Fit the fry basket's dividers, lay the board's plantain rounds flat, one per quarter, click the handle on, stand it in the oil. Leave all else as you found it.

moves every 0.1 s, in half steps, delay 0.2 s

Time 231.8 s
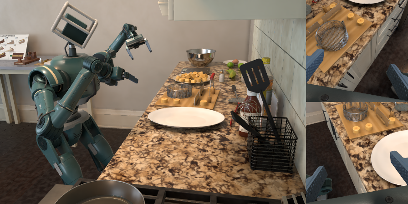C520 R465598573553554566584480450110e393623510 L478587695538566436408530476110e411605752

hold
R500496500 L500496500
R500486500e500486500 L500486500e500486500
R500474500e500474500 L500474500e499474499
R500462500e500462500 L500462500e500462500
R500454500e503456500 L500454500e504456501
R500450500e506452500 L500450500e504454501
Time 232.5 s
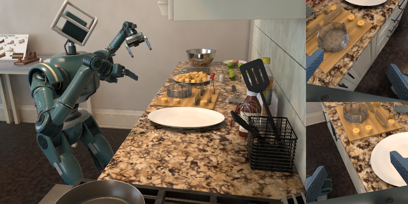C520 R465593573553554566584480450110e393620510 L478583695538566436408530476110e411602752

R500454500e503456500 L500456500e503458500
R500460500e500458500 L500460500e500460500
R500462500e500460500 L500460500e500460500
R500464500e500464500 L500462500e500462500
R500464500e500464500 L500464500e499464499
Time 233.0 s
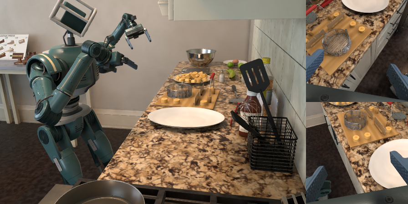C520 R465581573552554566584480450110e394608510 L478570695538566436408530476110e412590753

R500462500e500464500 L500464500e500464500
R500464500e499464501 L500466500e499464499
R500460500e500460500 L500460500e500460500
R500462500e500460500 L500460500e500460500
R500464500e500462500 L500462500e500462500
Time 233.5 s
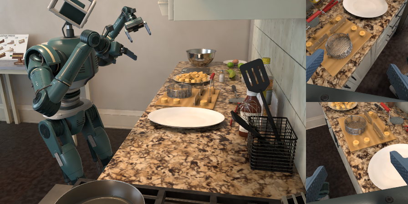C520 R465570573553554566584480450110e394598510 L478560695538566436408530476110e412579753

R500466500e499464501 L500466500e499464499
R500466500e497464500 L500466500e496464499
R500472500e494468500 L500472500e493468499
R500484500e494480500 L500484500e496482502
Re497496500 L500496500
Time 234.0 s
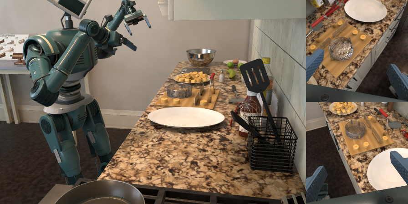C520 R465561573553554566584480450110e394587510 L478550695539566436408530476110e412569752

hold
hold
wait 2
B500501500
B501504502
B503508504
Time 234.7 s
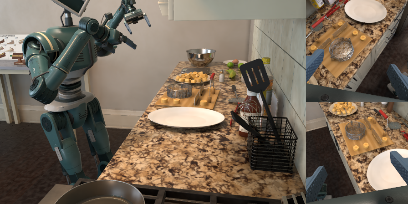C520 R465559573553554566584480450110e393585510 L478549695538566436408530476110e411567752

B504513507
B505518509
B506522510
B506525512
B507528514
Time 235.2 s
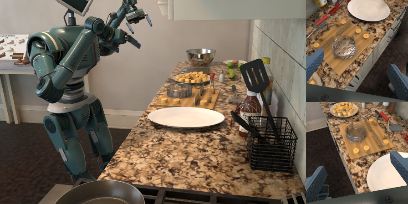C520 R470559578551554567585480451110e400585514 L481549700540566437408530474110e413567757

B508530515
B509533516
B510535517
B510536518
B510537519
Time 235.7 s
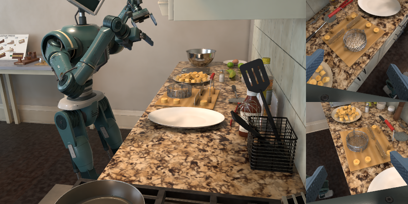C520 R483559592548554569587480455110e417585527 L488549715543566438410530470110e418567769

B510538519
B510538518
B510537518
B509535518
B509533517
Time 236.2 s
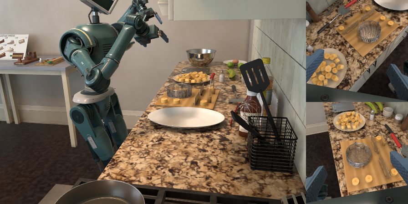C520 R503559616543554573590480462110e440585544 L498549739547566442412530463110e424567786

B509531515
B508529514
R500500500 B507526513
B506522511
B505518509
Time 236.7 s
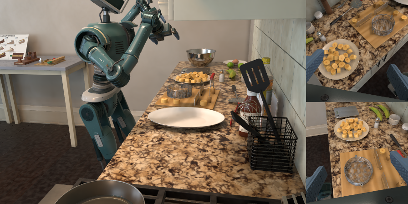C520 R517559636538554575592480468110e459585561 L505549759551566445415530458110e427567801

B504514507
B502510505
B501505503
hold
hold
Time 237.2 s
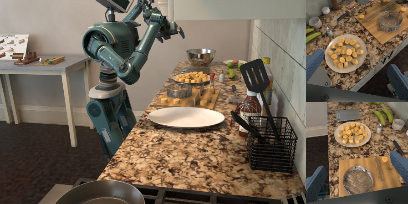C520 R524559647536554576593480471110e468585570 L508549769552566446416530455110e429567809

hold
hold
hold
hold
hold
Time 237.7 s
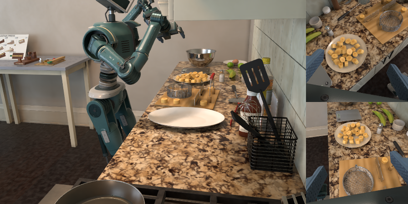C520 R524559648535554576594480471110e469585570 L507549769553566447416530455110e429567809

R501516473499506504460 L519522468500508503460
R503534448497510509460 L539544435500514506460
R502540436497512509460 L547550421502518507460
R502540436497512509460 L547550424502518507460
R501540438497512509460 L544550426499516507460
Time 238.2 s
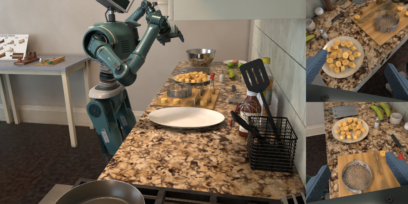C520 R524564640537556574593483467091e464586568 L513555761547568443412528461096e432566811

R501538438497512509460 L544550426499516507460
R501538438496512510465 L546550425500518506461
R502540439496512510500 L547550424500518506500
R502540439497512509500 L546548425500518506500
R501540438497512509500 L546548425500516506500
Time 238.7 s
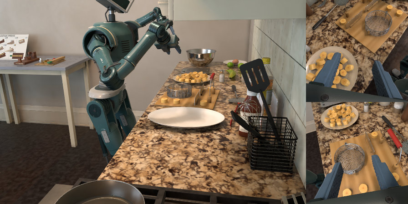C520 R524575623540561568589490456046e451589562 L526568740532571437405522476051e451559816

R501538438496514510500 L546550425500516506500
R501540438496514510500 L546548425499516507500
R501540438497512509500 L546548425499516507500
R501538438497512509500 L547548426500516506500
R501538438496512510500 L547550426502518507500
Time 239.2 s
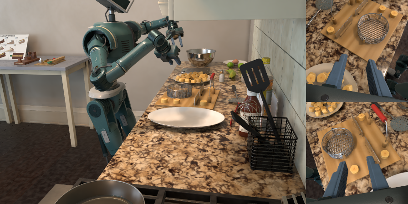C520 R524586606543566561584496446034e439589559 L538582720517573434402515492034e481558814

R502538442497512509500 L547550426502518507500
R500524465497508506500 L547550426500516506500e587522442
L547548426500516506500e581524434
R500500500 L547548426500516506500e577528427
L547550426500516506500e570528423
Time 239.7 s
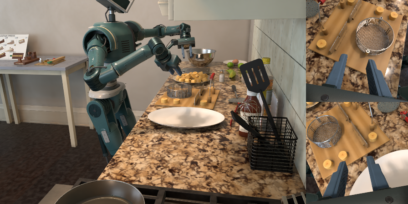C520 R524594593543571556579500439034e433588557 L551595700501574433401509509034e508564800

L547548426500516506500
L547548426500516506500
L546550428502516507500
L543546434502514507500
L528528458500508503500
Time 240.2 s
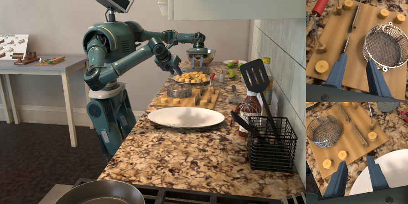C520 R524594593543571556579500439034e433588557 L564609680485574435403502525034e527572778

L511510486
hold
hold
L503534500501500499500
L501568499
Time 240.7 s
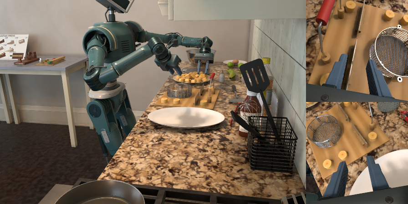C520 R524594593543571556579500439034e433588557 L569614673480574436405500530034e532576765

R500500500 L501582499500502500500
L503576500
L501560499
L500544500
L500524500
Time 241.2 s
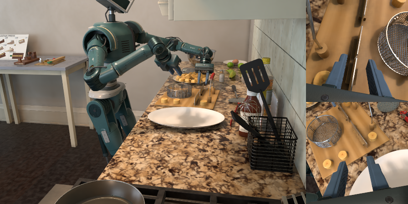C520 R524594593543571556579500439034e433588557 L569631673479574437405500531034e531582763

hold
hold
L500498500500500500466
hold
hold
hold
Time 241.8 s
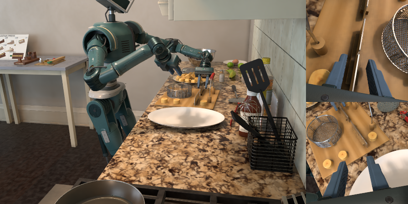C520 R524594593543571556579500439034e433588557 L569635673479574437405500531034e531585762

hold
hold
hold
hold
L500466500
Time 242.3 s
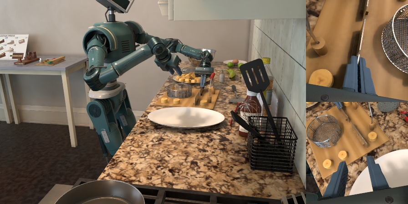C520 R524594593543571556579500439034e433588557 L569635673479574437405500531002e531585762

L499432499
L494422497
L487434499500496500500
L476456497500484500500
L463478493500472500500
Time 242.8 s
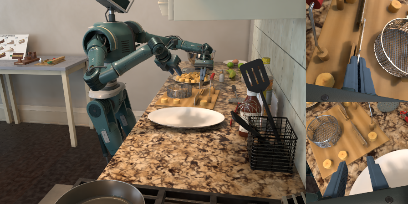C520 R524594593543571556579500439034e433588557 L568622672480575436405500531002e532580764

L453492492500468500500e484484543
L447498492499468501500e484482540
L445500492499466501500
L445500492499466501500
L445500492499468501500
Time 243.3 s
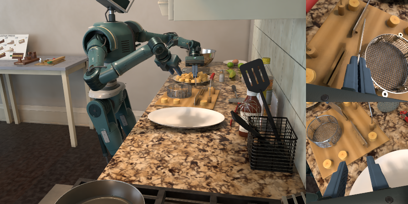C520 R524594593543571556579500439034e433588557 L557618670498575434400501504002e528575774

L446500493500468503500
L447500492500468503500
L446502493500466503500
L446502493499466501500
L452500493499468501500
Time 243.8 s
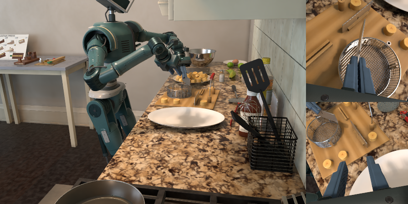C520 R524594593543571556579500439034e433588557 L542619668518575436404500473002e527574778

L466506495499476501500
L480512498500486500500
L492510500500494500500
hold
hold
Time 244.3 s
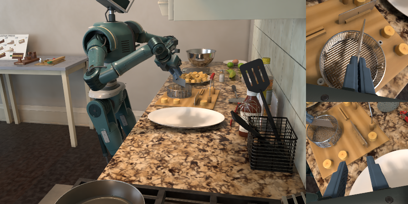C520 R524594593543571556579500439034e433588557 L533620667532574441412500453002e527581773

hold
L503502500
L504506501
L504510501
L504510501499502501500
L503510500
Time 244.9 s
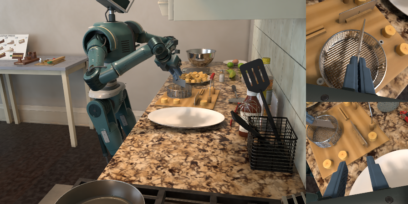C520 R524594593543571556579500439034e433588557 L533621667532574441412500453002e527582773

L500510500
L500510500
L500510500
L500512500e501498499
L499512499
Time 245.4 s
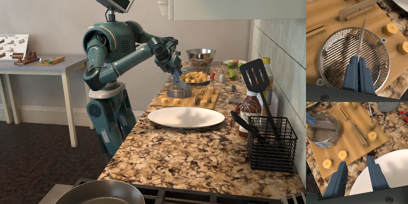C520 R524594593543571556579500439034e433588557 L534624667531574441412499453002e526583774

L500510500
L500510500
L500510500
L500510500
L500512500
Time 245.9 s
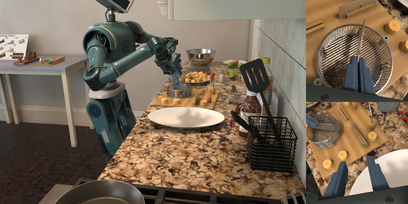C520 R524594593543571556579500439034e433588557 L533627667531574441412499453002e526584774

L500512500
L500510500
L500510500
L500510500
L500510500
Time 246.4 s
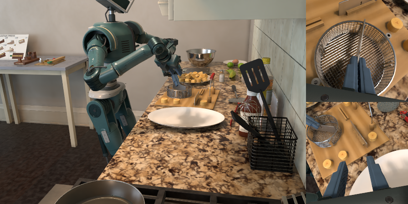C520 R524594593543571556579500439034e433588557 L533630667531574441411499453002e526585774

L500512500
L500512500
L500510500
L501510501
L501512501
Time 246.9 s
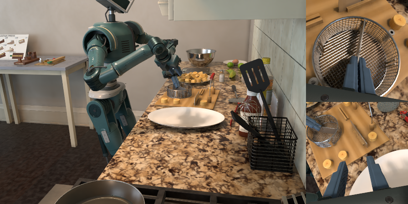C520 R524594593543571556579500439034e433588557 L533633667531574441411499453002e525587773

L500512500
L500508500
L500500500
hold
hold
hold
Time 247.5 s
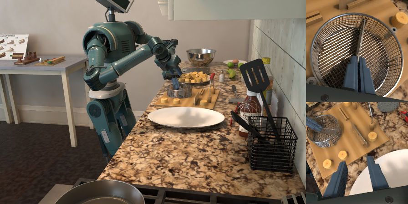C520 R524594593543571556579500439034e433588557 L534635667531574441411500454002e524588773

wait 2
R528522529499490501500 L500500500500500500513
R554546556497480500500 L500496500
R566556567496478502500 L501474501
R566556564496478502500 L502448504
R563554565497478500500 L505440515500502500500
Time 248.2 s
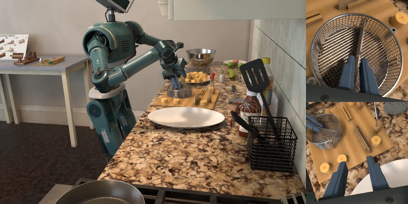C520 R532600601537572559585500447034e441591560 L534635667531575441412499453014e525588773

R563554565497478500500 L512444531500504500500
R564554566496478502500 L524450553499506499500
R560550562496478502500 L532456571497508497500
R537532537 L536460581497508497500
R512512511 L536460581499508499500
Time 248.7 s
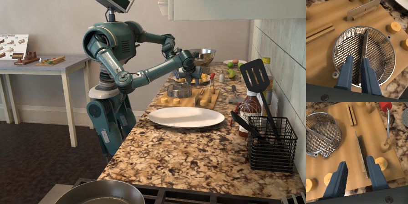C520 R549615619523574563594500466034e464597573 L537620676529574439410499456015e523579782

L535458580499510499500
R500500497500500500500 L535458580499510499500
L536462581499508499500
L538460579499508499500
L536460581500508497500
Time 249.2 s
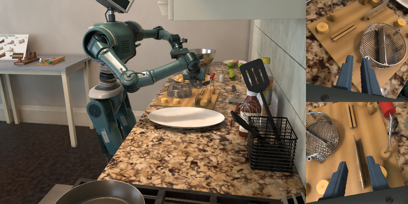C520 R552618621520574564595500470034e470597577 L547608698525572435407499464015e506567802

L532462574500508497500
L518478545500506500500
L506494514
R500500500
hold
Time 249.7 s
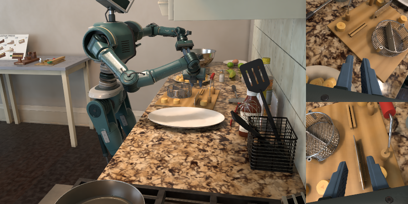C520 R552618622520574564595500470034e470597577 L554599716521571433405500470015e494562809

hold
L500500500
R500516503
R502542510
R502560516
R500562514
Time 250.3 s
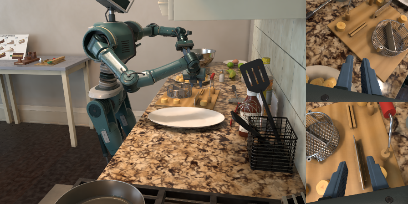C520 R552618622520574564595500470034e469597577 L554599715521571433405500470015e494562809

R500554508
R502542504
R500528503
R500512500
hold
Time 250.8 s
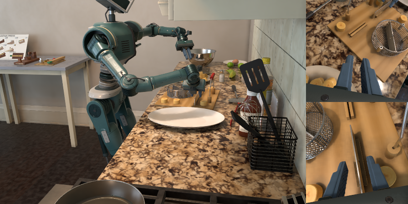C520 R553633625520574564595500470034e468603580 L554599715521571433405500470015e494562809

hold
R500500500500500500466
hold
hold
hold
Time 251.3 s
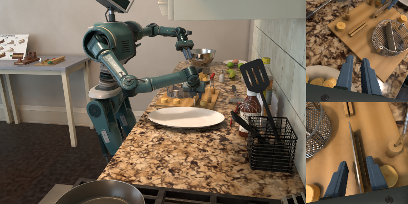C520 R553635625520574564595500470027e468603580 L554599715521571433405500470015e494562809

hold
hold
hold
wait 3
R500462500
R499424501501502499500
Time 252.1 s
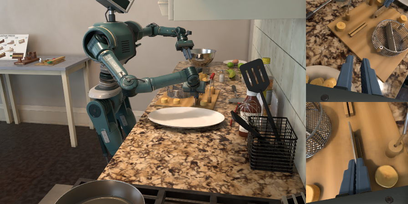C520 R553635625520574564595500470001e468603580 L554599715521571433405500470015e494562809

R496418507501504499500e505482489
R488436516500508500500e500490492
R480460533500520500500e483504489
R472484548500530500500e469518490
R465498558500536500500
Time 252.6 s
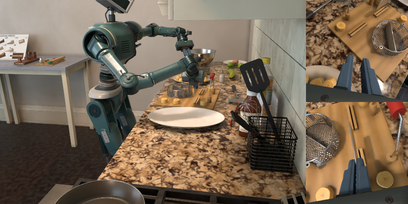C520 R551620627523574563594500466001e468600578 L554599715521571433405500470015e494562809

R464500559501536501500
R464500559501536501500
R462502558503536500500
R461502559503536500500
R461500559501536501500
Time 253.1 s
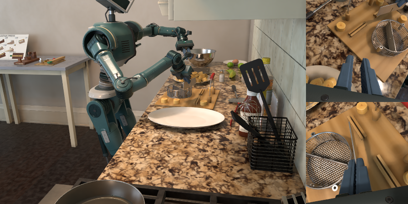C520 R543618641542575552579499438001e461605577 L554599715521571433405500470015e494562809

R462500558500536500500
R465504555500534500500
R473508540501526501500
R482514525501516501500
R493510510500508500500
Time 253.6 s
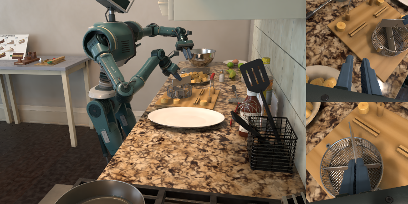C520 R532618657557574536554499416001e461613585 L554599715521571433405500470015e494562809

hold
hold
hold
R499504499
R499508499
R499510501500502503500
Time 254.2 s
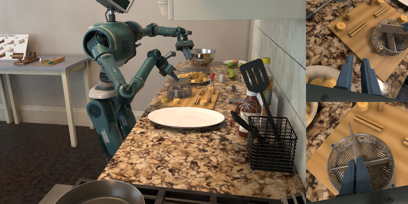C520 R530620660560574531547500412001e461616588 L554599715521571433405500470015e494562809

R499512501
R500512500
R501512499
R500510500
R500510500
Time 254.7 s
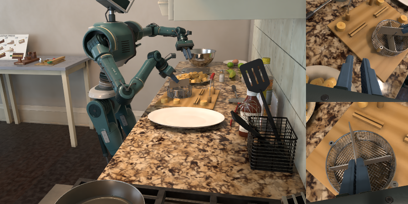C520 R530623660559575531546501411001e460617589 L554599715521571433405500470015e494562809

R500510500
R500512500
R500512500
R500510500
R500510500
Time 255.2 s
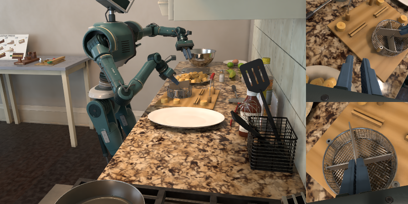C520 R530626660559575531546500411001e459617588 L554599715521571433405500470015e494562809

R500510500
R500512500
R500512500
R499512499
R499510499
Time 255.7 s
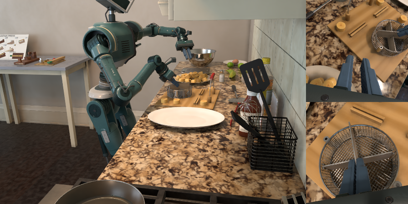C520 R530629660559575531546500411001e457618588 L554599715521571433405500470015e494562809

R500510500
R500510500
R500512500
R500512500
R500510500
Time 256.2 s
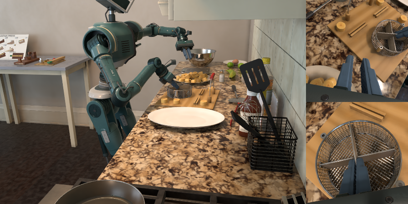C520 R530632660559575531546500411001e455619588 L554599715521571433405500470015e494562809

R500510500
R500510500
R500510500
R500500500500500500500
hold
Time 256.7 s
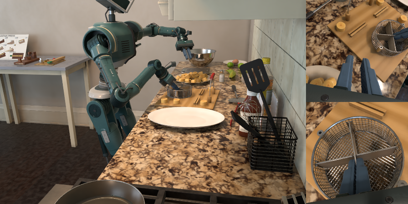C520 R530635660559575531546500411001e454620588 L554599715521571433405500470015e494562809

hold
hold
hold
hold
R500500500500500500513
hold
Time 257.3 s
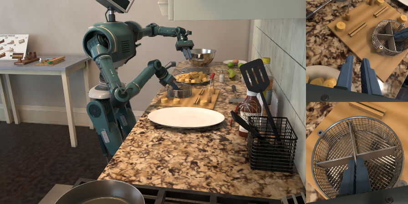C520 R530635660559575531546500411001e454620588 L554599715521571433405500470015e494562809

hold
hold
hold
R500482500
R500454500500500500534
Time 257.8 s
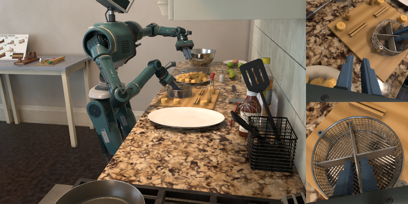C520 R530635660559575531546500411014e454620588 L554599715521571433405500470015e494562809

R504442496500502503500
R511450486499504507500
R523470467495508514500
R537492449492514523500
R543504439492516529500
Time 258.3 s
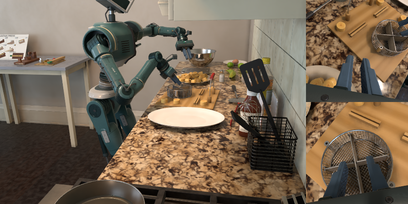C520 R531623658557577529544501410038e460616588 L554599715521571433405500470015e494562809

R545506435491516530500
R545506435491518530500
R545506435492518529500
R545506435492518529500
R543506436492518529500
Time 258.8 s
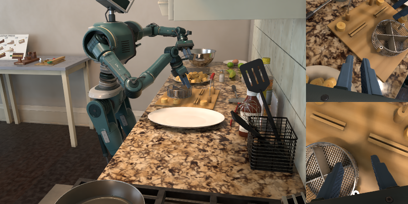C520 R543624641537592515528504404048e471608588 L554599715521571433405500470015e494562809

R543506436491516530500
R543506436490516529500e545442507
R543504434491518527500
R543502434491518527500
R530502454494514521500
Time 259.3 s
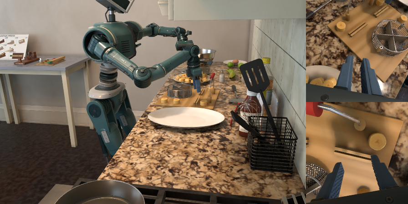C520 R555626623512599504512502401048e483596591 L554599715521571433405500470015e494562809

R514500480
hold
hold
R500506500
R504526498
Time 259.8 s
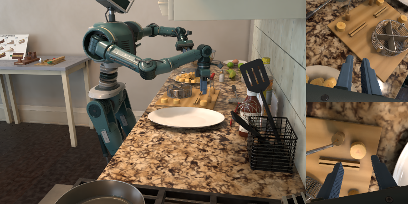C520 R560626615500600500504500400048e490587595 L554599715521571433405500470015e494562809

R507546496
R507548496
R504542498
R503536500
R500532500
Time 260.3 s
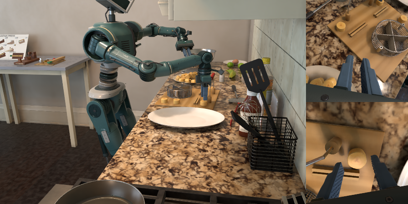C520 R561634615500600500504500400048e489589596 L554599715521571433405500470015e494562809

R499518499499500499500
hold
hold
R500500500500500500482
hold
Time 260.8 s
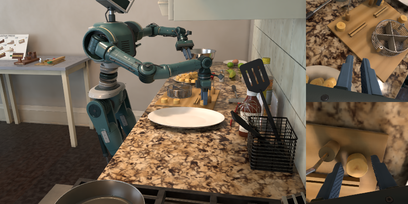C520 R561640615500600499504499400048e489592597 L554599715521571433405500470015e494562809

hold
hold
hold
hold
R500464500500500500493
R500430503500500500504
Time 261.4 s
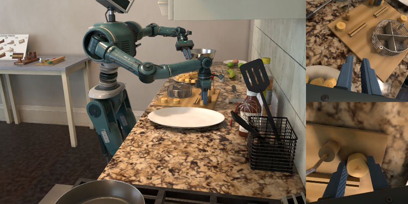C520 R561640614500600499504499400035e489592597 L554599715521571433405500470015e494562809

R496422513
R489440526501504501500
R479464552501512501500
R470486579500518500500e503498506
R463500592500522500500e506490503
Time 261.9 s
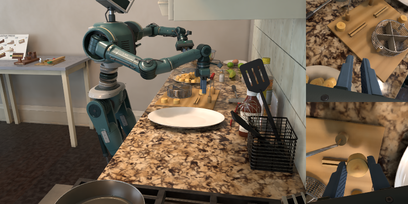C520 R560625618501600500501500400036e490587595 L554599715521571433405500470015e494562809

R462502593501522501500e509480503
R463504595503522503500e512486514
R463504595501522501500e516484521
R462504596501522501500e515494531
R465502587501520501500e515496533
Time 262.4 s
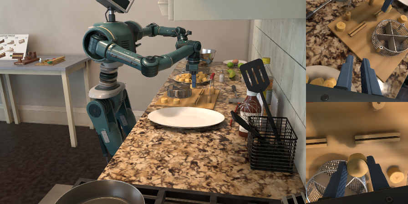C520 R551624641500600500483500401035e492584598 L554599715521571433405500470015e494562809

R479502554501512501500e509498522
R494500519e503498506
hold
hold
R500508497
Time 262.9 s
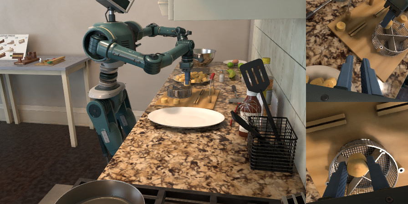C520 R544625659500600500470500405035e495583604 L554599715521571433405500470015e494562809

R497516497
R497530497
R500540497
R501544499
R500544500
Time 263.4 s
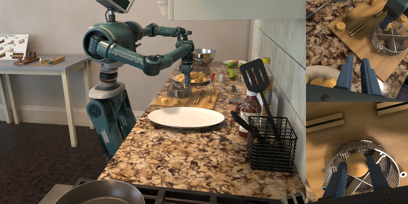C520 R544630658499600500470500405035e495585603 L554599715521571433405500470015e494562809

R500536500
R500526500499500499510
R500514500499500499505
hold
hold
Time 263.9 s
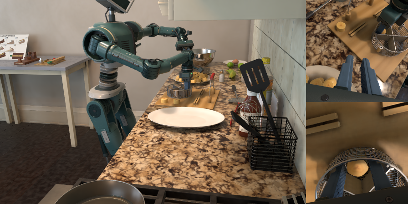C520 R544639658500600500470500405039e493589603 L554599715521571433405500470015e494562809

hold
hold
hold
R500470500 L518516478510492507534
R499444499 L534532458520484514500
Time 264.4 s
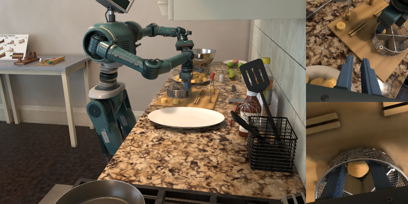C520 R544639658500600500470500405040e493589603 L554599715521571433405500470015e494562809

R497440492503498497500 L541538448525482515500
R492448482503492494500 L541538448526482516500
R485456464501484487500 L539536449526480516500
R480468448504478481500 L538538451525480515500
R477474440505476477500 L538538451525482515500
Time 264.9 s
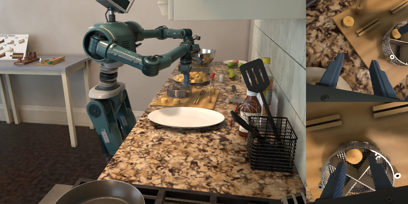C520 R543626655504600501474502403040e493584600 L563608704519585451410495456048e512566797

R474474440504474479500 L538536451526482516500
R474474440504474479500 L538536451526482516500
R474474440504474479500 L538536451525482515500
R474474440504474479500 L537536452525482515500
R476474441505476477500 L538536451526482513500
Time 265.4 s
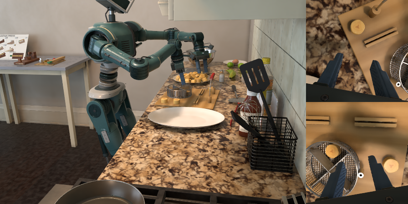C520 R536619639524597508499508400040e480583579 L574618691511596476420494440049e531568772

R476474441505476477500 L538536451526482513500
R474474440504474479500 L534532455523482513500
R473472441504474479500 L520520472514490508500
R474472443504474479500
R473472444504474479500
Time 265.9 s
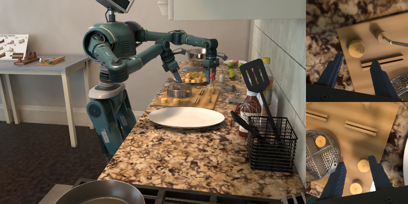C520 R529611622541589519525509404040e458581562 L584626678500600499432499427049e538569740

R474472443505476477500
R473472441505476477500
R471474440504474479500
R473472441504474479500
R476474447505476480500
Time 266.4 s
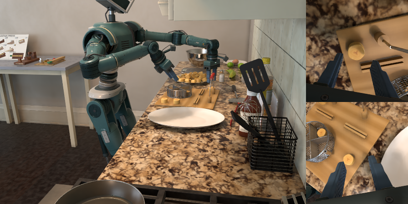C520 R522604608552579532546506411040e430574553 L584627678500600500432500427049e538569737

R485484467502484486500
R495494487
L500502500
hold
L500504500
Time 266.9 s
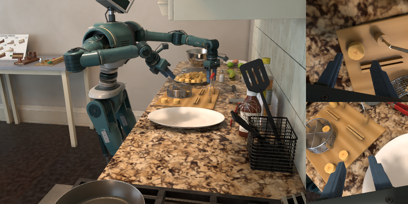C520 R517599598556571543561500421040e414566553 L584627678500600500432500427049e538569737

L499524501
L496544504501498501500
L496548504
L499540501
L499534501
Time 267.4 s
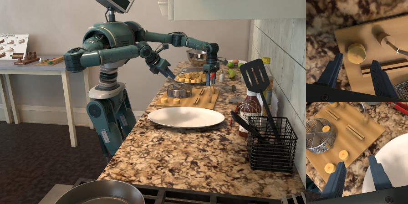C520 R517599598556571543561500421040e414566553 L583632679500600500432500426049e538571737

L500530500
L500520500
L500506500
hold
L500498500500500500482
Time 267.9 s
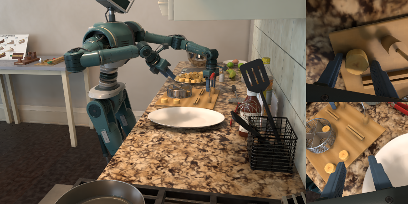C520 R517599598556571543561500421040e414566553 L583641679500600501433500426049e537576736

hold
L500500500
hold
hold
hold
L500500500500500500493
L500500500500500500504
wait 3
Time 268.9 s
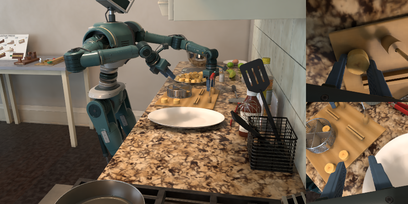C520 R517599598556571543561500421040e414566553 L583641679500600501432500426035e537576736

hold
L501464501
L500428500
L487422499500498500500
L469440495500494500500
L442464489500488500500
L415488483499482501500e500492530
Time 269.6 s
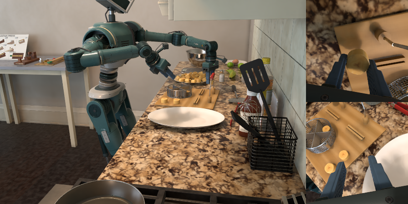C520 R517599598556571543561500421040e414566553 L581628679500600500433500425035e538570738

L400500483499478501500
L396502482499478501500
L395504481500478503500
L396504482500478503500
L396504482500478503500
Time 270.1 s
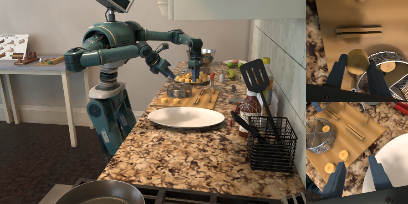C520 R517599598556571543561500421040e414566553 L557625674501600500448500415035e538568746

L395504481500478503500
L396502479499478501500
L405502482500480500500
L442502489501488501500
L479502496
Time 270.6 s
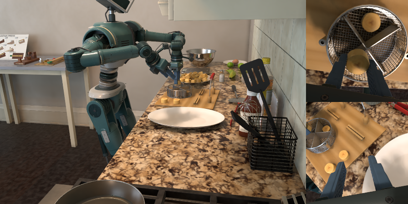C520 R517599598556571543561500421040e414566553 L529626669501600499466500406035e538571743

hold
hold
L499502501
L496506502499498501500
L497522500
L500538500
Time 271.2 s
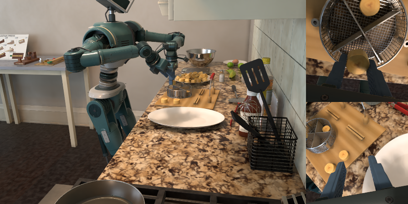C520 R517599598556571543561500421040e414566553 L524626668500600500470500405035e538572741

L500544500
L500544500
L501536499
L500524500500500500510
L500512500500500500506
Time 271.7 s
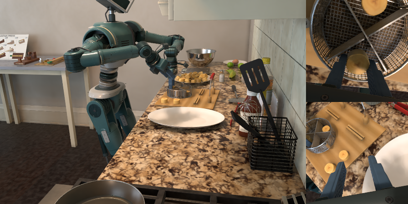C520 R517599598556571543561500421040e414566553 L524636668500600500471500404035e537577741

hold
L499506501500500500500
L499506501
hold
hold
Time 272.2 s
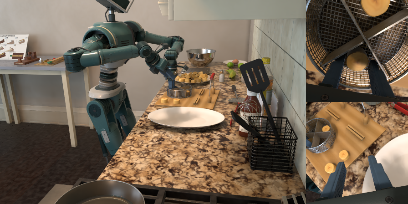C520 R517599598556571543561500421040e414566553 L524638668500600500471500404041e536578741

R496516519492494509508 L499478501
R491532538482486516500 L500450503e507466504
R490538546477484519500 L506440508497502497500e508460515
R490536543477486519500 L512446517496508496500e504470528
R489536541477486519500 L519458529491516492500
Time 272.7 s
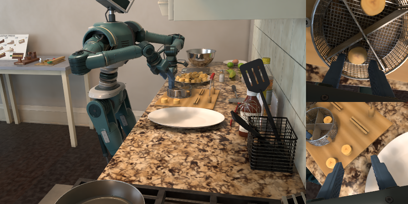C520 R516603602549577541565499424048e419569553 L524633668500600500470500404041e537575741

R489536541477484519500 L528468540485522486500
R490536543477484519500 L531472546483524484500
R490536543477484519500 L533472547484526482500
R489534541477484519500 L531474546485526483500
R489534541477486519500 L531474546485526483500
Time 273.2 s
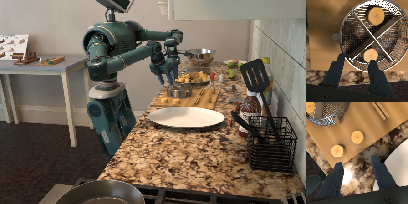C520 R513613615527593526577496436048e437577555 L530621678510599487453493412041e536569756

R490534540478486518500 L530474547483526484500
R490534540478484518500 L530474547483526484500
R489534541477484519500 L530474547485526483500
R490530537478486518500 L530474547485524483500
R494516521486492509500 L528474546484524485500
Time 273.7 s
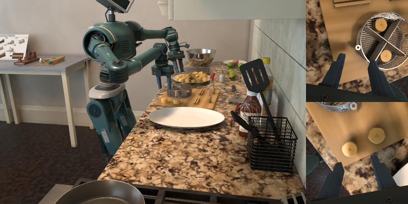C520 R510623626507599508586498449048e458582562 L538614691520593468432490428041e526566780

L528472546485526483500
L528472546484526482500
L530472547484526482500
L528472549485526483500
L527474547485526483500
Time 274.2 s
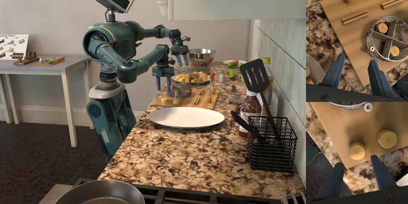C520 R509626629501600500588499453048e467584568 L545607702523584451416492446041e509564799

R500502500 L528474546484526485500
L527474544484524485500
L515484528491514489500
L506494508
L501500499500502500500
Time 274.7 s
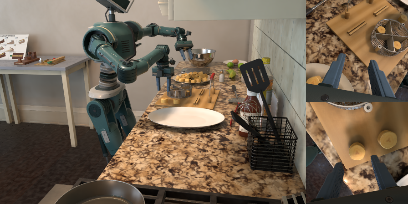C520 R509626630501600500588499453048e467584568 L553600715521572434405498468041e494562809

hold
hold
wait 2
L499500499
hold
L499500499
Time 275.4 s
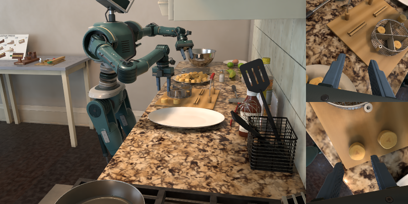C520 R509626630501600500588499453048e467584568 L553599716521571433405499470041e493561809

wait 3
R501524501500500503500
R503548503
R503552503
R501542499500498500500
R500534500
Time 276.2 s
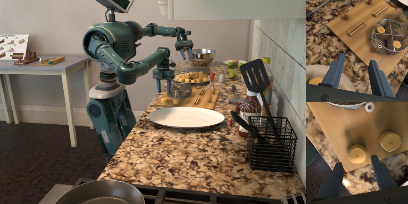C520 R509631630499600500588501453048e467586569 L553599716521571433405499470041e493561809

R500530500
R500518500
hold
R500500500
R500500500500500500483
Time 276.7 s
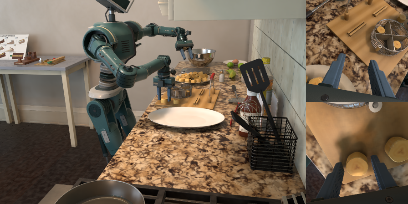C520 R509640630499600500589501454048e465589570 L553599716521571433405499470041e493561809

hold
hold
hold
R500500500500500500493
hold
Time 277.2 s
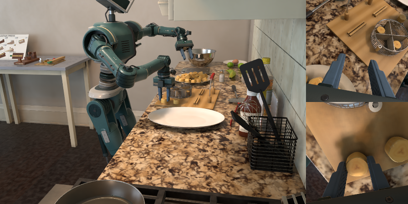C520 R509640630499600500589501454035e465589570 L553599716521571433405499470041e493561809

hold
R500468500
R501438501
R504430504
R509440511
R526458527500494500500
R542478545500488500500e556476536
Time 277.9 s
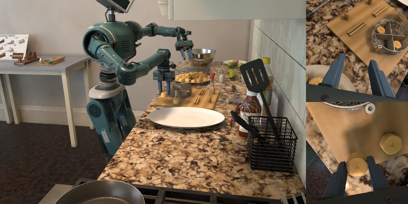C520 R509632630500600500589500454035e467585569 L553599716521571433405499470041e493561809

R554492556500486500500e564470546
R560498562500486500500e561480555
R561500563501484499500 L500500500
R557500559500486497500
R537500537500492497500
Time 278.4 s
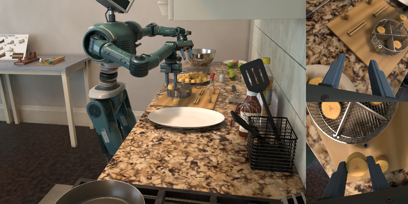C520 R521624642499600500593501463035e482579580 L553599716521571433405499470041e493562809

R513500512
hold
hold
R497510500
R494522500
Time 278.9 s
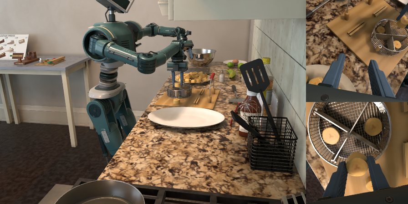C520 R529624651500600500595500469035e489579588 L553599716521571433405499470041e493561809

R496534499
R499542499
R500546500
R501544501
R500536500500498500500
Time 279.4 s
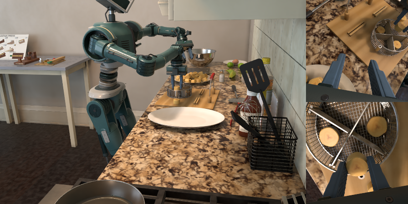C520 R528631650500600500595500469035e487582588 L553599716521571433405499470041e493561809

R500524500500498500510
R500512500500500500506
R500504500
R500502500
hold
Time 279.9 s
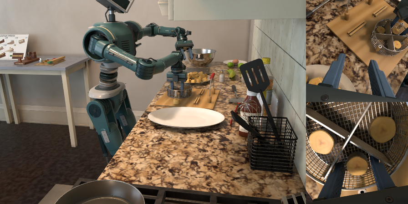C520 R529639650500600500595500470042e486585588 L553599716521571433405499470041e493561809

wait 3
R500474500
R500446497500500500507
R500440486
R496452469
R491472439
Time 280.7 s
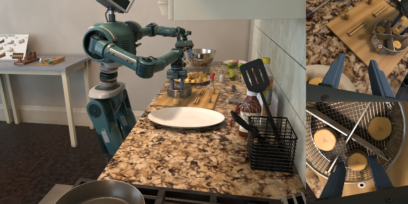C520 R529635650500600500595500470041e487583588 L553599716521571433405499470041e493561809

R487490411
R487498400
R487498406
R490500444
hold
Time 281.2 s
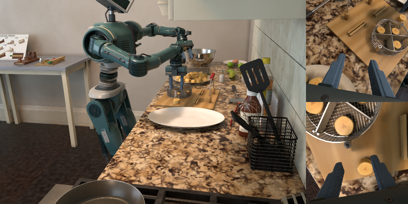C520 R526626632500600500595500470048e478579575 L553599716521571433405499470041e493561809

R501500499
R503500500
R500504500
R503524500497500500500
R507544498
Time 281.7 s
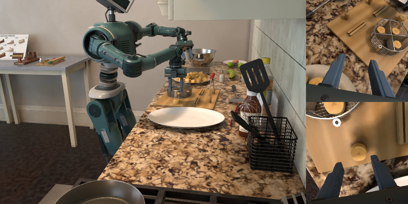C520 R525626625500600500595500470048e473578571 L553599716521571433405499470041e493561809

R506548497
R503542497
R501536499
R500530500
R500516500
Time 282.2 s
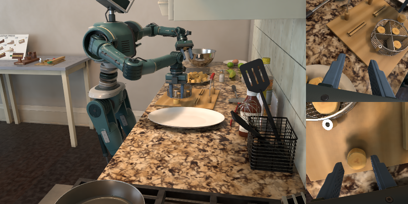C520 R526636624500600499595500470048e473582572 L553599716521571433405499470041e493561809

R500506500
hold
R500500500500500500483
hold
hold
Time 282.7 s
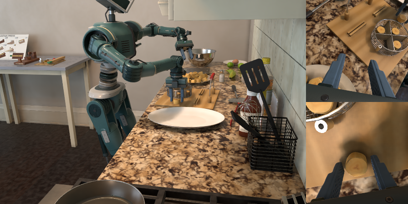C520 R526640624500600499595500470048e472584572 L553599716521571433405499470041e493561809

hold
hold
R500500500500500500493
R500500500500500500504
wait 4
R500462500
R500426503
R503422514
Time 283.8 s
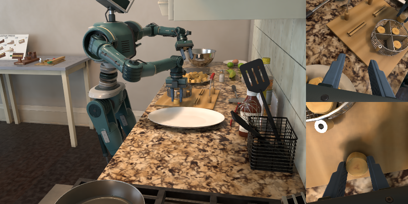C520 R526640624500600499595500470035e472584572 L553599716521571433405499470041e493561809

R505440532
R512466563
R517490590
R522502603
R523504604501500499500
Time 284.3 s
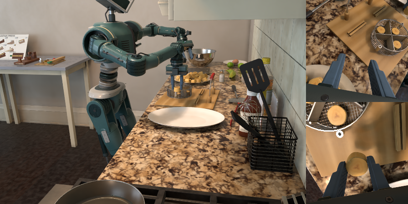C520 R527624632500600499595500470035e479577576 L553599716521571433405499470041e493561809

R520504604
R520502604
R520502604
R519502597
R512502560
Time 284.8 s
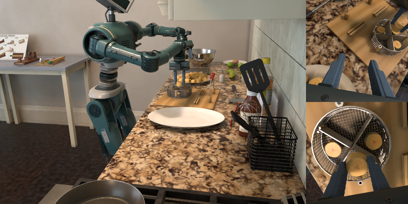C520 R533625660500600499595500470035e494578597 L553599716521571433405499470041e493561809

hold
hold
hold
hold
hold
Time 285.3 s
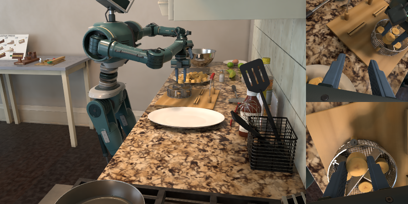C520 R536625673500600500595500470035e498578609 L553599716521571433405499470041e493561809

R501506501501502501500
R503512500
R501526501
R500540500
R500546500
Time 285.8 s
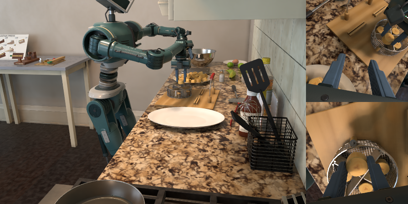C520 R536626673500600500595500469035e498578609 L553599716521571433405499470041e493561809

R501544499
R500536500
R500524500500500500510
R500512500500500500506
hold
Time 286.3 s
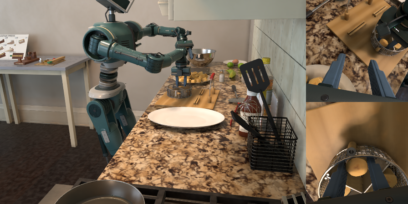C520 R536637673500600500595500469035e497583610 L553599716521571433405499470041e493561809

R500502500
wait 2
R500472500
R501442499501500499509
R510426495505498494500
R518422490508496488500
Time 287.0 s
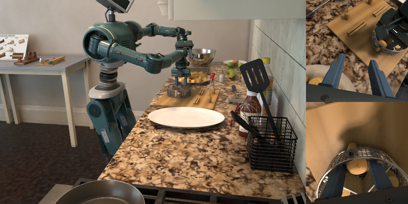C520 R536637673499600500595501469041e497583610 L553599716521571433405499470041e493561809

R533416479515496481500e493474461
R544416470520494475500
R553432462520494472500
R558448456520494472500
R562464449522494474500
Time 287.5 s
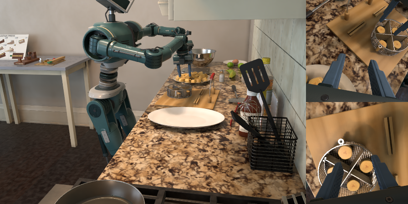C520 R543615669513598511595490472050e496575601 L553599716521571433405499470041e493561809

R565476443522494474500
R566482439522494471500
R567484437522494471500
R569484436520494472500
R563486439519494474500
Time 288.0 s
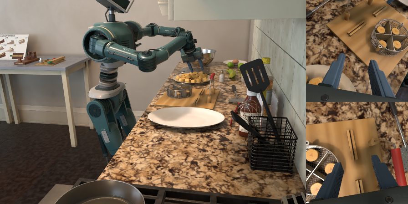C520 R560605655536588532592471473050e488577587 L553599716521571433405499470041e493561809

R538492462512496484500
R514496488
hold
R499500501
hold
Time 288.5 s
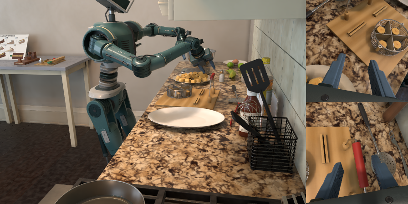C520 R573603642549575545587459473050e483581582 L553599716521571433405499470041e493561809

hold
hold
R499502501
hold
hold
hold
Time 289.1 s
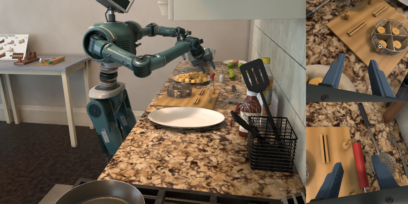C520 R572603643549575544587459473050e483581582 L553599716521571433405499470041e493561809

R514522505
R527542509501502499500
R529548510
R524540506
R518534501
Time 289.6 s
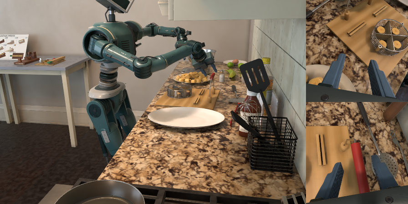C520 R575607644549575544587459472050e484582584 L553599716521571433405499470041e493561809

R513528498
R506516497
hold
R500500500
R500500500500500500460
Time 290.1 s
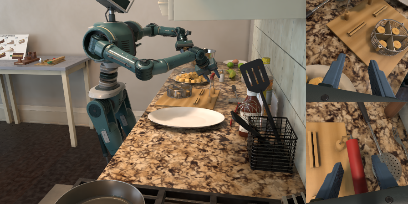C520 R580616644550574544587459471050e486586587 L553599716521571433405499470041e493561809

R500500500500500500460
R500500500500500500460
R500500500500500500460
hold
hold
hold
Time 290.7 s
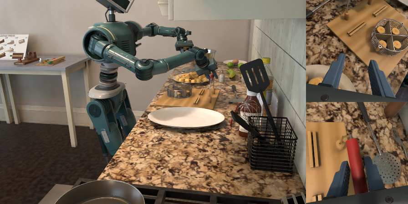C520 R580616644550574544587459471022e486586587 L553599716521571433405499470041e493561809

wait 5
R501498501
hold
hold
hold
R500476500
R500454500
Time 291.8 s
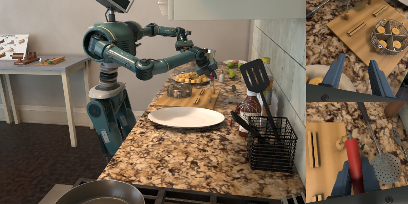C520 R580616644550575544587459472018e486585587 L553599716521571433405499470041e493561809

R500440500
R497440500
R486442506
R468454514
R443474526
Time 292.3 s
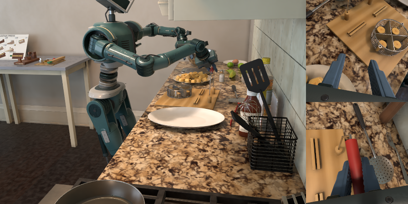C520 R580604644550574544587459471018e487580587 L553599716521571433405499470041e493561809

R423494535
R414504539
R411504540
R411504540
R412504541
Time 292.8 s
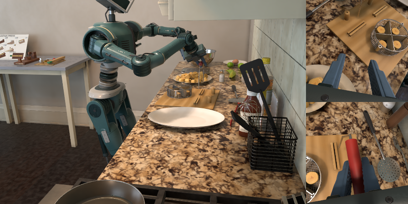C520 R566598651550574544586458471018e482580580 L553599716521571433405499470041e493561809

R412504541500498503500
R418504538
R440510526
R468516514
R489512506
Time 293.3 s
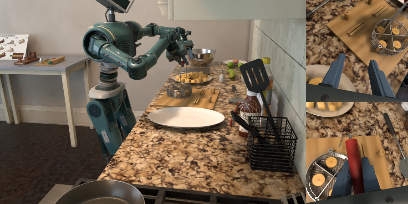C520 R540599663550575544587459472018e478582576 L553599716521571433405499470041e493561809

hold
hold
hold
R500500500
R500504497500500497500
R500508497498502493500
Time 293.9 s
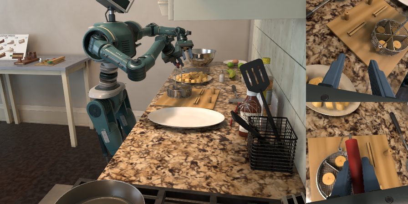C520 R535601664549575544587459472018e477583576 L553599716521571433405499470041e493561809

R500510497
R500510500500500497500
R500510500
R500510500
R500510500
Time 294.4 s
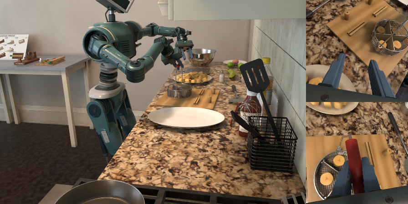C520 R535603664552573544585456472018e476585576 L553599716521571433405499470041e493561809

R500512500
R500512500
R500512500
R501510499
R500510497
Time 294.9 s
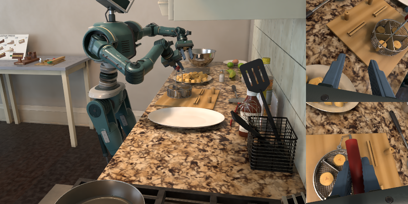C520 R535606664552573544585456472018e475587576 L553599716521571433405499470041e493561809

R499510499
R500512500
R500512500
R500510500
R500510500
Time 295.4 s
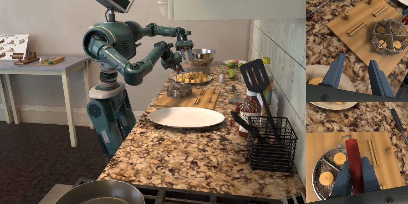C520 R535609664552573544585456472018e474588575 L553599716521571433405499470041e493561809

R500516500
R500520500
R500524500
R500528500
R500532500
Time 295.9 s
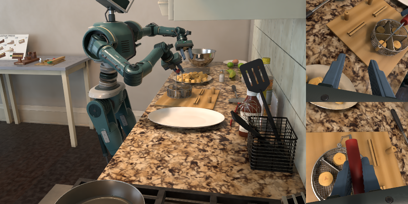C520 R536610664553572544585455472018e473589575 L553599716521571433405500470041e493561809

hold
R500502500499500501500
R499502499500500503500
hold
hold
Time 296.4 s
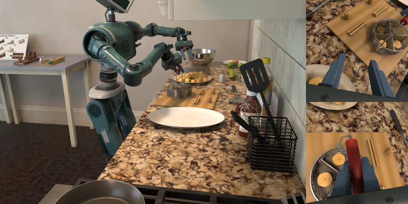C520 R536610664554572544584454472018e473589575 L553599716521571433405499470041e493562809

R500502500500502503500
hold
R497498500
R496482499
R497460500500500503500
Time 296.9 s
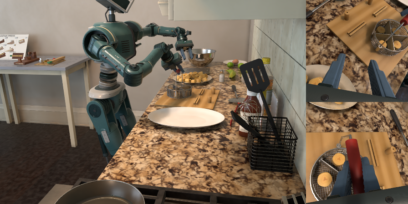C520 R536610664553572544585455472018e473589575 L553599716521571433405499470041e493561809

R500432503
R500420500
R498416493
R495424482501502499500
R493442463501512499500
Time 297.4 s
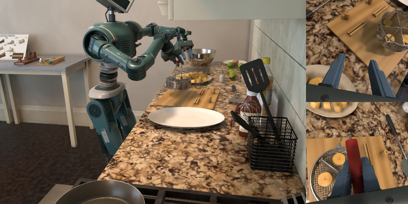C520 R535596664552573544585456472018e477583576 L553599716521571433405499470041e493561809

R488460445500522500500
R485474425500528500500
R483484413500532500500
R480492404500534500500
R478494400500536500500
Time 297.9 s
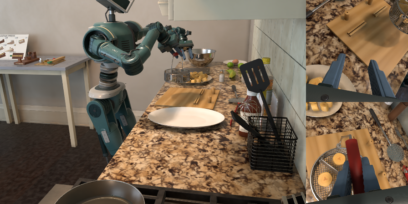C520 R533584652558573536581456460018e473575570 L553599716521571433405499470041e493561809

R478494400499536499500
R478496400499536499500
R477496399500536500500
R477494399500534500500
R476494400500534500500e417476474
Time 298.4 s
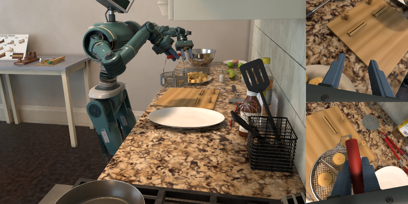C520 R526582622567573512560456434018e454572559 L553599716521571433405499470041e493561809

R476494400500536500500e420476480
R476494400500536500500
R476496397500536500500
R474494399500534500500
R473494400500534500500
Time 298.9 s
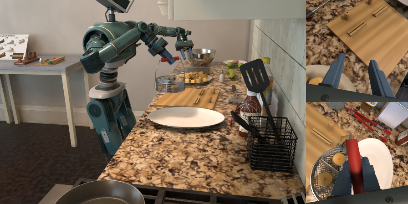C520 R520581597568573492538456419018e432567553 L553599716521571433405499470041e493561809

R474494402500536500500
R474494399500536500500
R473494400500536500500
R473494400500534500500
R471494402500534500500
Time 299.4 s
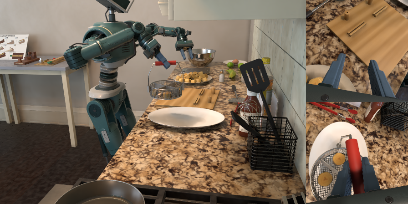C520 R512580567560573468506456410018e416563553 L553599716521571433405499470041e493561809

R470494400500536500500
R470494400500536500500
R473494412500532500500
R484496450500518500500
R494496486
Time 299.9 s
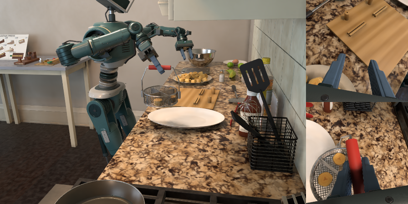C520 R505579542548573452479456412018e408559554 L553599716521571433405499470041e493561809

hold
hold
hold
hold
B500499500
B500496500
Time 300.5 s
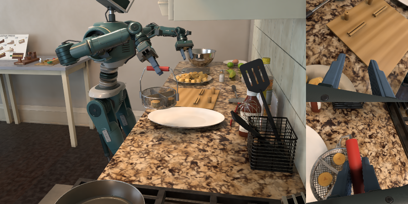C520 R503579535544573449472456414018e407559554 L553599716521571433405499470041e493561809

B500493500
R499500499500502500500 B500489500
B500485500
R500498500 B500482500
B500479500
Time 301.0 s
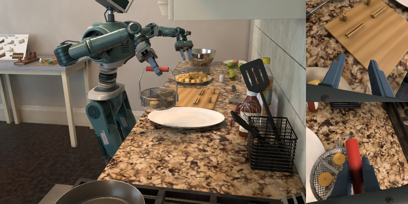C520 R502579532544573448472456415018e406559552 L552599712521571433405499470041e493561807

B500476500
B500473500
B500470500
B500468500
B500467500
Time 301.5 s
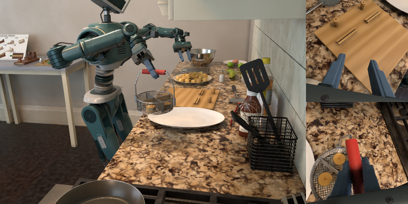C520 R498579520544573448472456415018e403559540 L548599700521571433405499470041e489561795

B500465500
B500463500
B500462500
B500462500
B500462500
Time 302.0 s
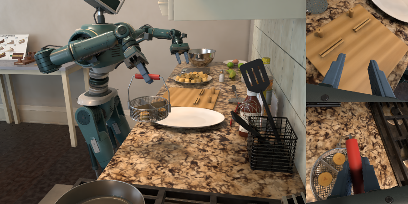C520 R492579501544573448472456415018e397559522 L542599682521571433405499470041e483561777

B500462499
B500462499
B500463500
B500464500
B500465500
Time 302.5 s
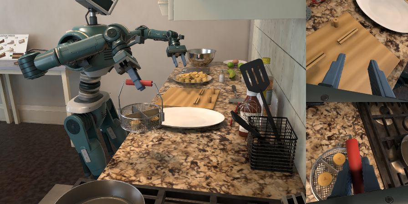C520 R485579481544573448472456415018e390559502 L536599661520571433404499470041e477561757

B500467500
B500470500
B500472500
B500474500
B500477500
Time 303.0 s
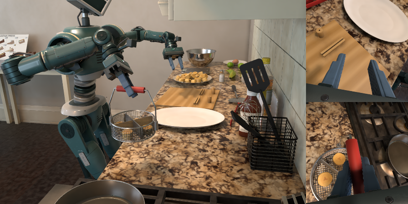C520 R480579465544573448472456415018e385559485 L530599645520571433404499470041e471561739

B500480500
B500484500
B500487500
B500490500
B500494500
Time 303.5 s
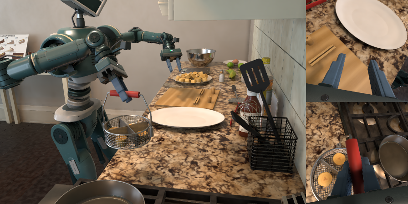C520 R476579453544573448472456415018e381559473 L527599633520571433404499470041e467561728

hold
hold
hold
hold
hold
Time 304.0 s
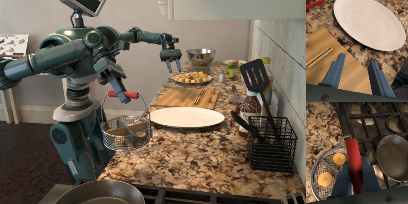C520 R476579452544573448472456415018e380559470 L526599632520571433404499470041e466561725

R493498463500504500500
R486498427500510500500
R480500410500512500500
R482500411500512500500
R483500413500512500500
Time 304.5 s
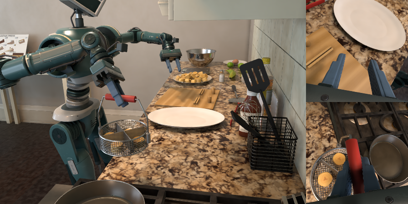C520 R474579444542573447469457416018e379559471 L526599632520571433404499470041e466561725

R485498414500512500500
R483498413500512500500
R483498413499512499500
R483498413497512500500
R483498413499512501500
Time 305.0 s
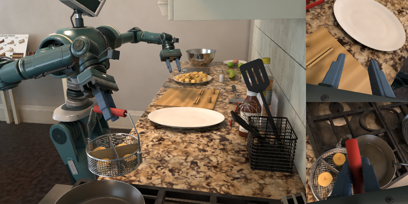C520 R469580417535574442459457420018e381560470 L526599632520571433404499470041e466561725

R483498413500512500500
R483498413499512499500
R485500417499512499500
R488506425500510500500
R491516448500506500500
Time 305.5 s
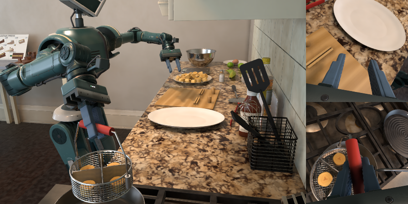C520 R464580393528573438450456425018e390564469 L526599632521571433404499470041e466561725

R495528473499504499500
R498538490
R499538499
R500524503
hold
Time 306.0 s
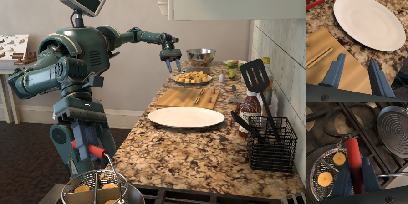C520 R463588383526573437446456428018e397566469 L526599632520571433404499470041e466561725

hold
hold
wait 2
R500500500
R500504500
R500508503
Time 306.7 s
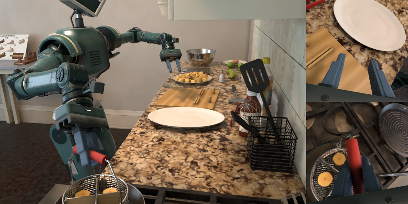C520 R463590383526573437446456428018e396567469 L526599632520571433404499470041e466561725

R500508503
R499508501
R499508501
R499508501
R500508500
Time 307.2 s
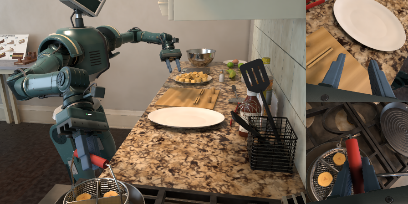C520 R463593383526573437447456428018e396567469 L526599632520571433404499470041e466561725

R500508500
R500508503
R500508503
R499508501
R500508500
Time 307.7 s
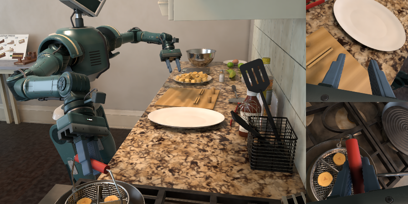C520 R463596383526573437447456428018e395568469 L526599632520571433404499470041e466561725

R500508500
R500508503
R500508503
R499510501
R500498500500500500500
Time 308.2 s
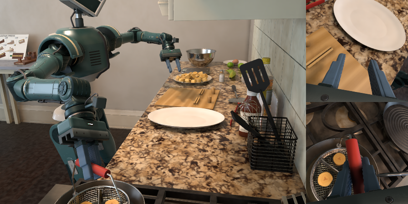C520 R463599383526573436446456428018e395568469 L526599632520571433404499470041e466561725

hold
hold
hold
hold
hold
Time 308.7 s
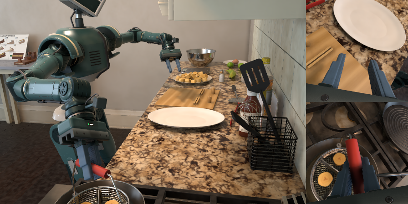C520 R463599383525573436447456428018e395569469 L526599632520571433404499470041e466561725

R500500500503500500537
hold
hold
hold
hold
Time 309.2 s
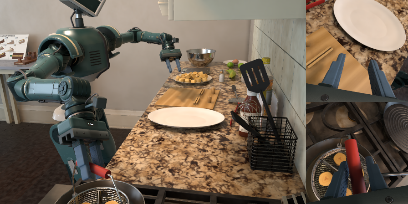C520 R463599383525573437447456428035e395569469 L526599632520571433404499470041e466561725

hold
R500498503
R505478510
R512452519
R505436527
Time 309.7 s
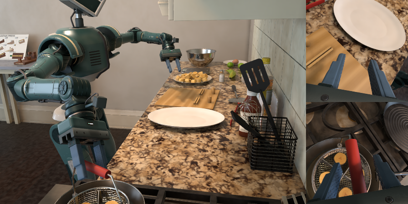C520 R463598383525574437447457427055e395569469 L526599632520571433404499470041e466561725

R491436530
R467438532
R449440537
R439440539
R437440537
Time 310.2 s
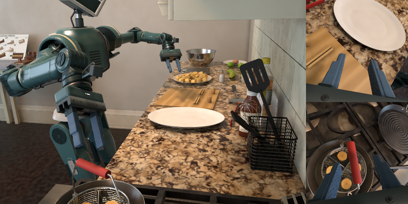C520 R460582391525573437446456428055e390564469 L526599632520571433404499470041e466561725

R457462525
R483486509
hold
hold
hold
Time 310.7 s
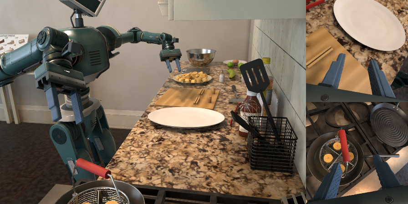C520 R449571398525573437447456428055e377557471 L526599632521571433404499470041e466561725

hold
hold
hold
hold
hold
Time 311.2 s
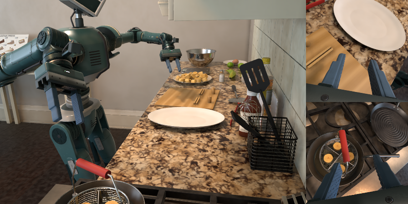C520 R449571398525573437447456428055e377557471 L526599632520571433404499470041e466561725

hold
hold
hold
hold
hold
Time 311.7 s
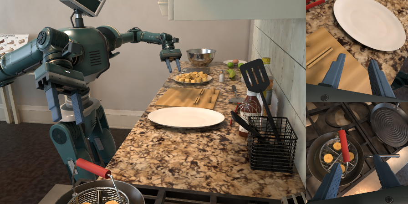C520 R449571398525573437447456428055e377557471 L526599632520571433404499470041e466561725

done
